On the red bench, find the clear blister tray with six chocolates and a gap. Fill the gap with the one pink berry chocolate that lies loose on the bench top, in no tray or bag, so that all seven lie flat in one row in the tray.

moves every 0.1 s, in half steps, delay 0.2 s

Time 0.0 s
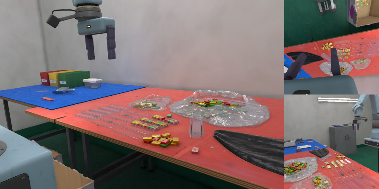C511 R466506404500600499425500566072e434398356

hold
B505500500
B518500500
B532500500
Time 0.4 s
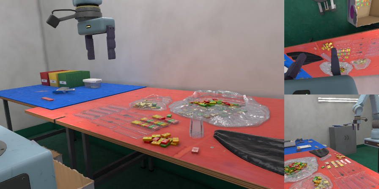C511 R466506405500600499425500566072e435398356

B539500500
B535500500
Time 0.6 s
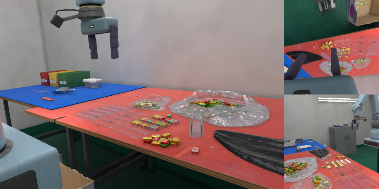C511 R470506410500600499425500566072e439398361

B522500500
hold
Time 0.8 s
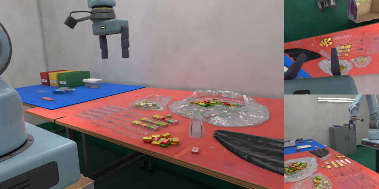C511 R476507416500600499425500566072e445398367

hold
hold
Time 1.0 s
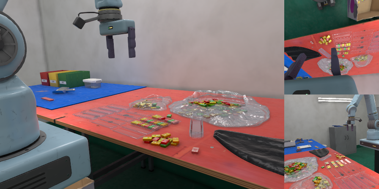C511 R478507418500600499425500566072e446398369

hold
hold
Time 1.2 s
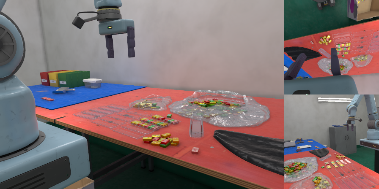C511 R477506417500600499425500566072e446398369

hold
R512508498500508500470
R528516495500516500500
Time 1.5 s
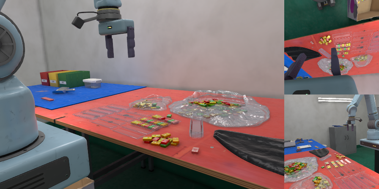C511 R477506417500600499425500566072e446398369

R552532491500526500500
R572546487500532500500
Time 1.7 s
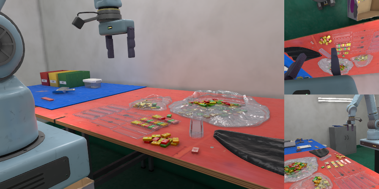C511 R479508417500600499428501569067e447399370

R582554486500534500500
R582554486502536499500
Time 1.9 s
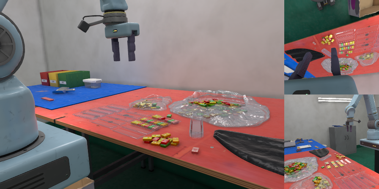C511 R483510416500600499433501574048e450399372

R581556484502536499500
R579560484500536500500
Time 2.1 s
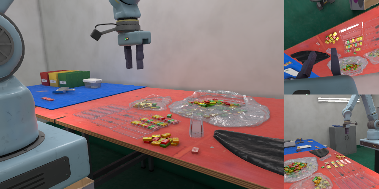C511 R492516415499600499443500582042e456402377

R578560487500536500500
R573562486499536498500
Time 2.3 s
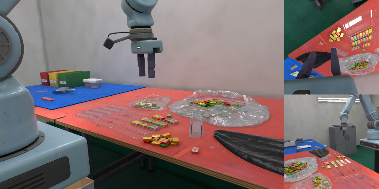C511 R501522413499600500455500589042e463406381

R573566484499536498500
R570568488500536500500
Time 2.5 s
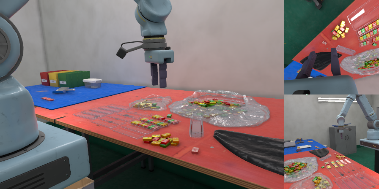C511 R509529412499600500468500595042e471411385

R566572489502536499500
R559578489502536499500
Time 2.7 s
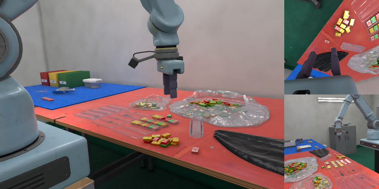C511 R519538410500600499484501599042e482420390

R552582491500534500500
R546584491499536498500
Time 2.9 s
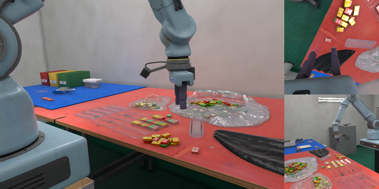C511 R526546408500600500498500600042e489427392

R532580494501536497500
R520570496502534499500
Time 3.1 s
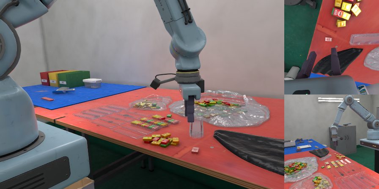C511 R532555408499600500511500599042e496435395

R510552499500528500500
R504532501500520500500
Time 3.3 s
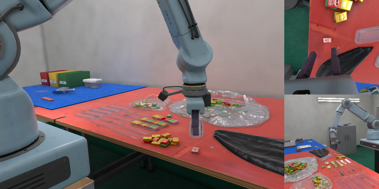C511 R535564407500600500525500597042e500441397

hold
R499502498
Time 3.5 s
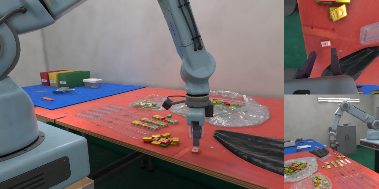C511 R535569407500600500534500594042e502444398

R497500499500500500500
hold
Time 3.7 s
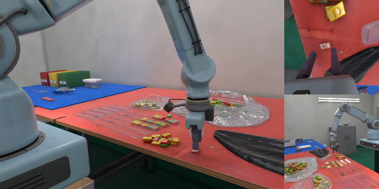C511 R536570407500600500536500593042e502445398

R500500500500500500494
R496504501
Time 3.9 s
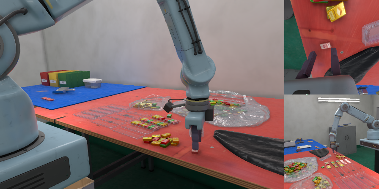C511 R535570407500600500536500593042e502445398

R492510503
R494518502
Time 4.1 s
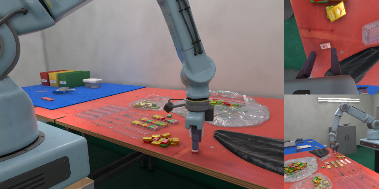C511 R535570407500600500536500593042e502445398

R496520501500502500500
R498516501
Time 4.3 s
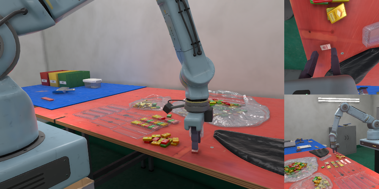C511 R535571407500600500536500593036e502445398

R500510500
hold
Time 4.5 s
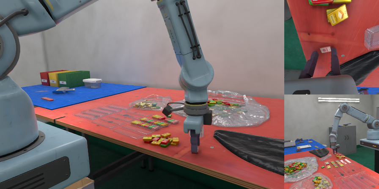C511 R534573407500600500537500593036e503447399

R500502500
R500500500499500498490
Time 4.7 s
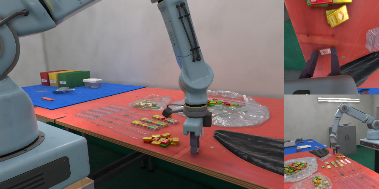C511 R534575407500600500537500593036e504448399

R500500500
R500500500500500500500
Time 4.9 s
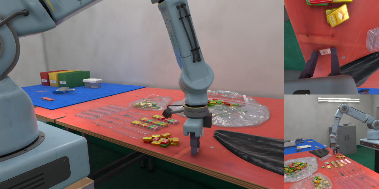C511 R534575407500600500537500593036e504448399

hold
hold
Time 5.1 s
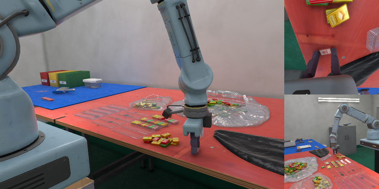C511 R534575407501600500537500593029e504448399

R500500500500500500496
hold
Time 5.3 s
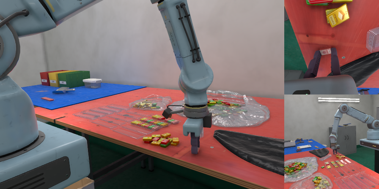C511 R534575407500600500537500593029e504448399

hold
R499490503
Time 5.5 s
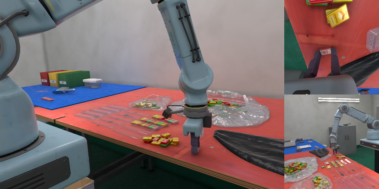C511 R534575407500600500537500593028e504448399

R499476509
R496462527499506498500
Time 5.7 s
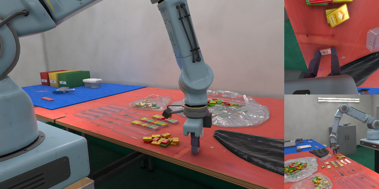C511 R534575407500600500537500593028e504448399

R492452547497512497500
R486454568497516497500
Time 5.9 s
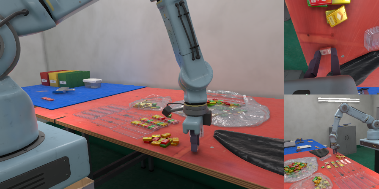C511 R534571408501600500538500593028e500445401

R483460583497516497500
R483470594497516497500
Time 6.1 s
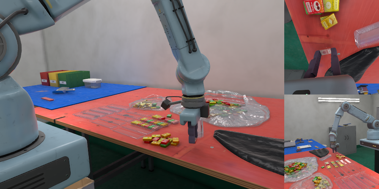C511 R533567412502600499542500591028e496443403

R480476599496516495500
R482486599496516495500
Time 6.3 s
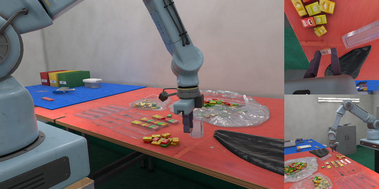C511 R531562424503600498548501587028e485442414

R483490601499514496500
R482494599499514496500
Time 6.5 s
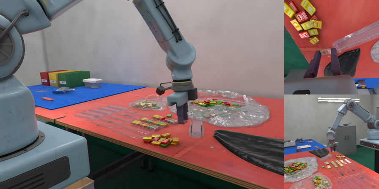C511 R529559435505600496554501584028e478445421

R482498599499516496500
R481506601496516495500
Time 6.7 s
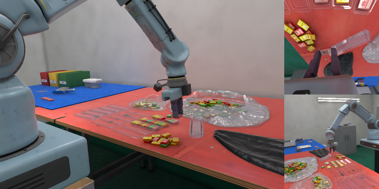C511 R527558446506600495558501581028e472449426

R483512596496514495500
R482520599499514496500
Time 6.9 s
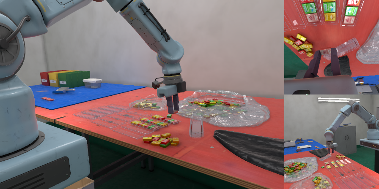C511 R526558454507600494562501578028e469452429

R484528592499516496500
R486538574499516496500
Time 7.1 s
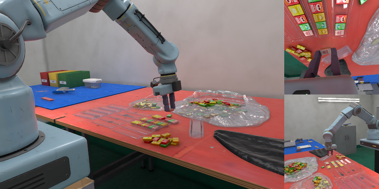C511 R523560467509599491568501574028e464462436

R490542554499514496500
R495536529499512496500
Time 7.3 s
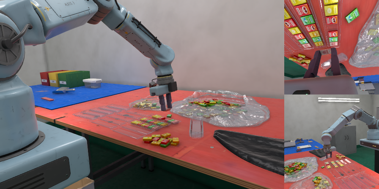C511 R522563477510599490572500569028e462471440

R499526511499508496500
R501514502499504498500
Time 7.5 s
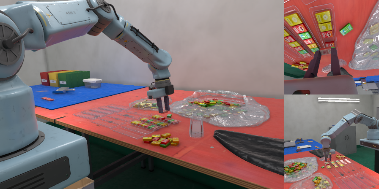C511 R521568482511599488576500565028e462477441

R500506500500502500500
R500500500
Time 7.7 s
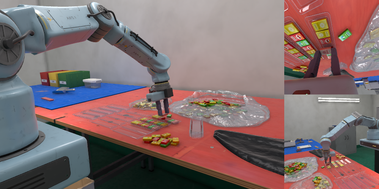C511 R521570482511599488577499564028e462479441

hold
hold
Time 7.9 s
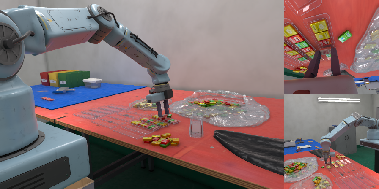C511 R521570483511599487578499563028e462479441

R502502499
R504502499498502501500
R504504499
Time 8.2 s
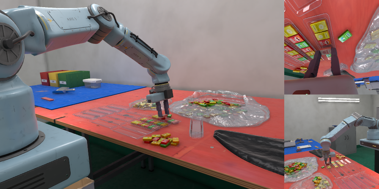C511 R521570483511599487578499563028e462480441

R504506499498502501500
R502506499
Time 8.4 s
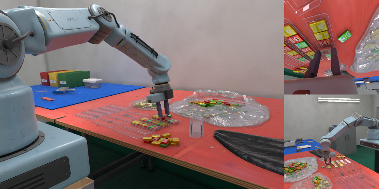C511 R521571482511598487578500562028e463481441

R501506502
R499504503
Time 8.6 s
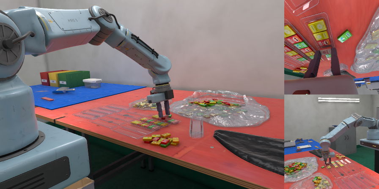C511 R521571482511598486579500562028e463481441

R499504503
R499502503508500504500
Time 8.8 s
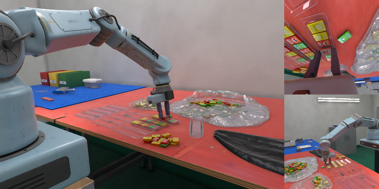C511 R521572483511598486579500562028e463482442

R498502501514500510500
R501502497517500513500
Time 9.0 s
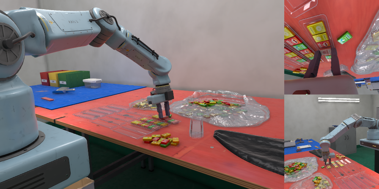C511 R521572483510599486579500562028e464482441

R502504499515500512500
R500502500509500508500
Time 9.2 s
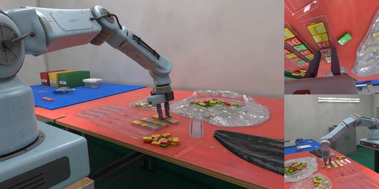C511 R521573483506600493579500562028e467479440

hold
R500500500
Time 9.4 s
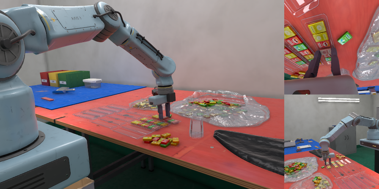C511 R521573483503600497579500562028e468478439

hold
hold
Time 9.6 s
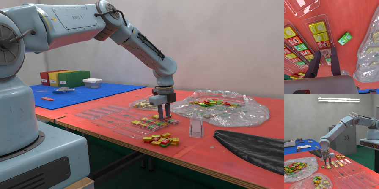C511 R521573483501600498579500562028e469478439

hold
R500500500500500500510
R500500500500500500506
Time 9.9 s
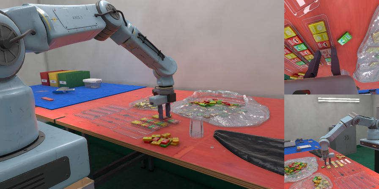C511 R521573483501600498579500562028e469478439

hold
hold
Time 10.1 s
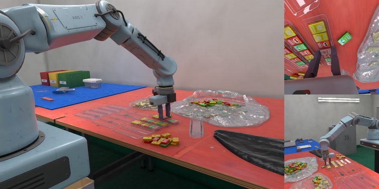C511 R521573483501600498579500562036e469478439

R500496500
R500486500
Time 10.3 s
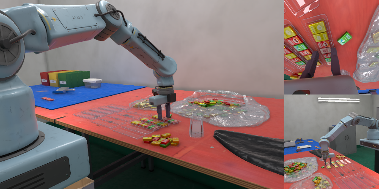C511 R521573483501600498579500562034e469478439

R499470498500500500538
R496452495
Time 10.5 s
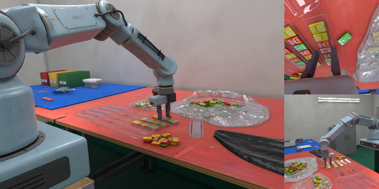C511 R521573483501600498579500562034e469478439

R492438490
R489428485
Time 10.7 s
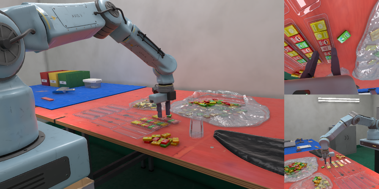C511 R521569482501600498579500562040e468473438

R484424476
R479426467
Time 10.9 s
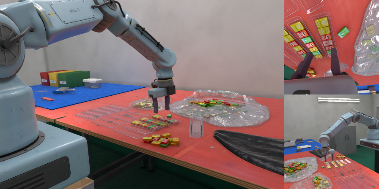C511 R520561481501600498579500562065e466466437

R478442465
R481464475
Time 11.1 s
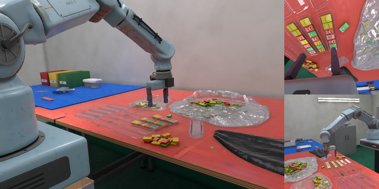C511 R519555479501600498579500562072e464461436

R489482487
R496492495
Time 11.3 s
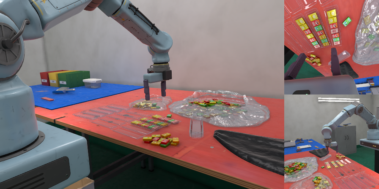C511 R516547475501600498579500562072e460452433

hold
hold
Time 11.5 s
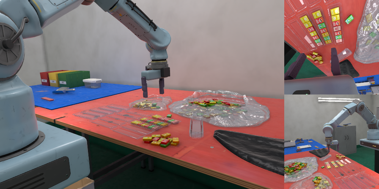C511 R515546474501600498579500562072e460450432

R500502500
hold
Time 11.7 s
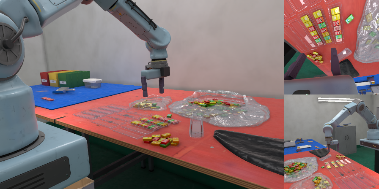C511 R515546473501600498579500562072e460450432

hold
hold
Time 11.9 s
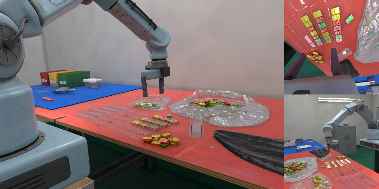C511 R515546473501600498579500562072e460451432

hold
hold
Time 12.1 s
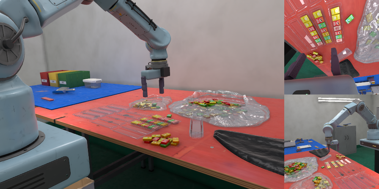C511 R515546473501600498579500562072e460451432

hold
hold
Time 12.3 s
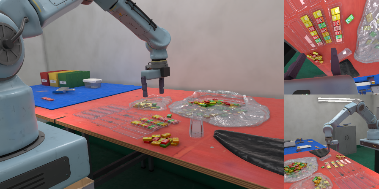C511 R515546473501600498579500562072e460451432

hold
hold
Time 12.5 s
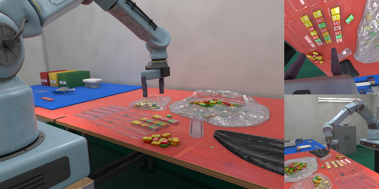C511 R515546473501600498579500562072e460451432

done
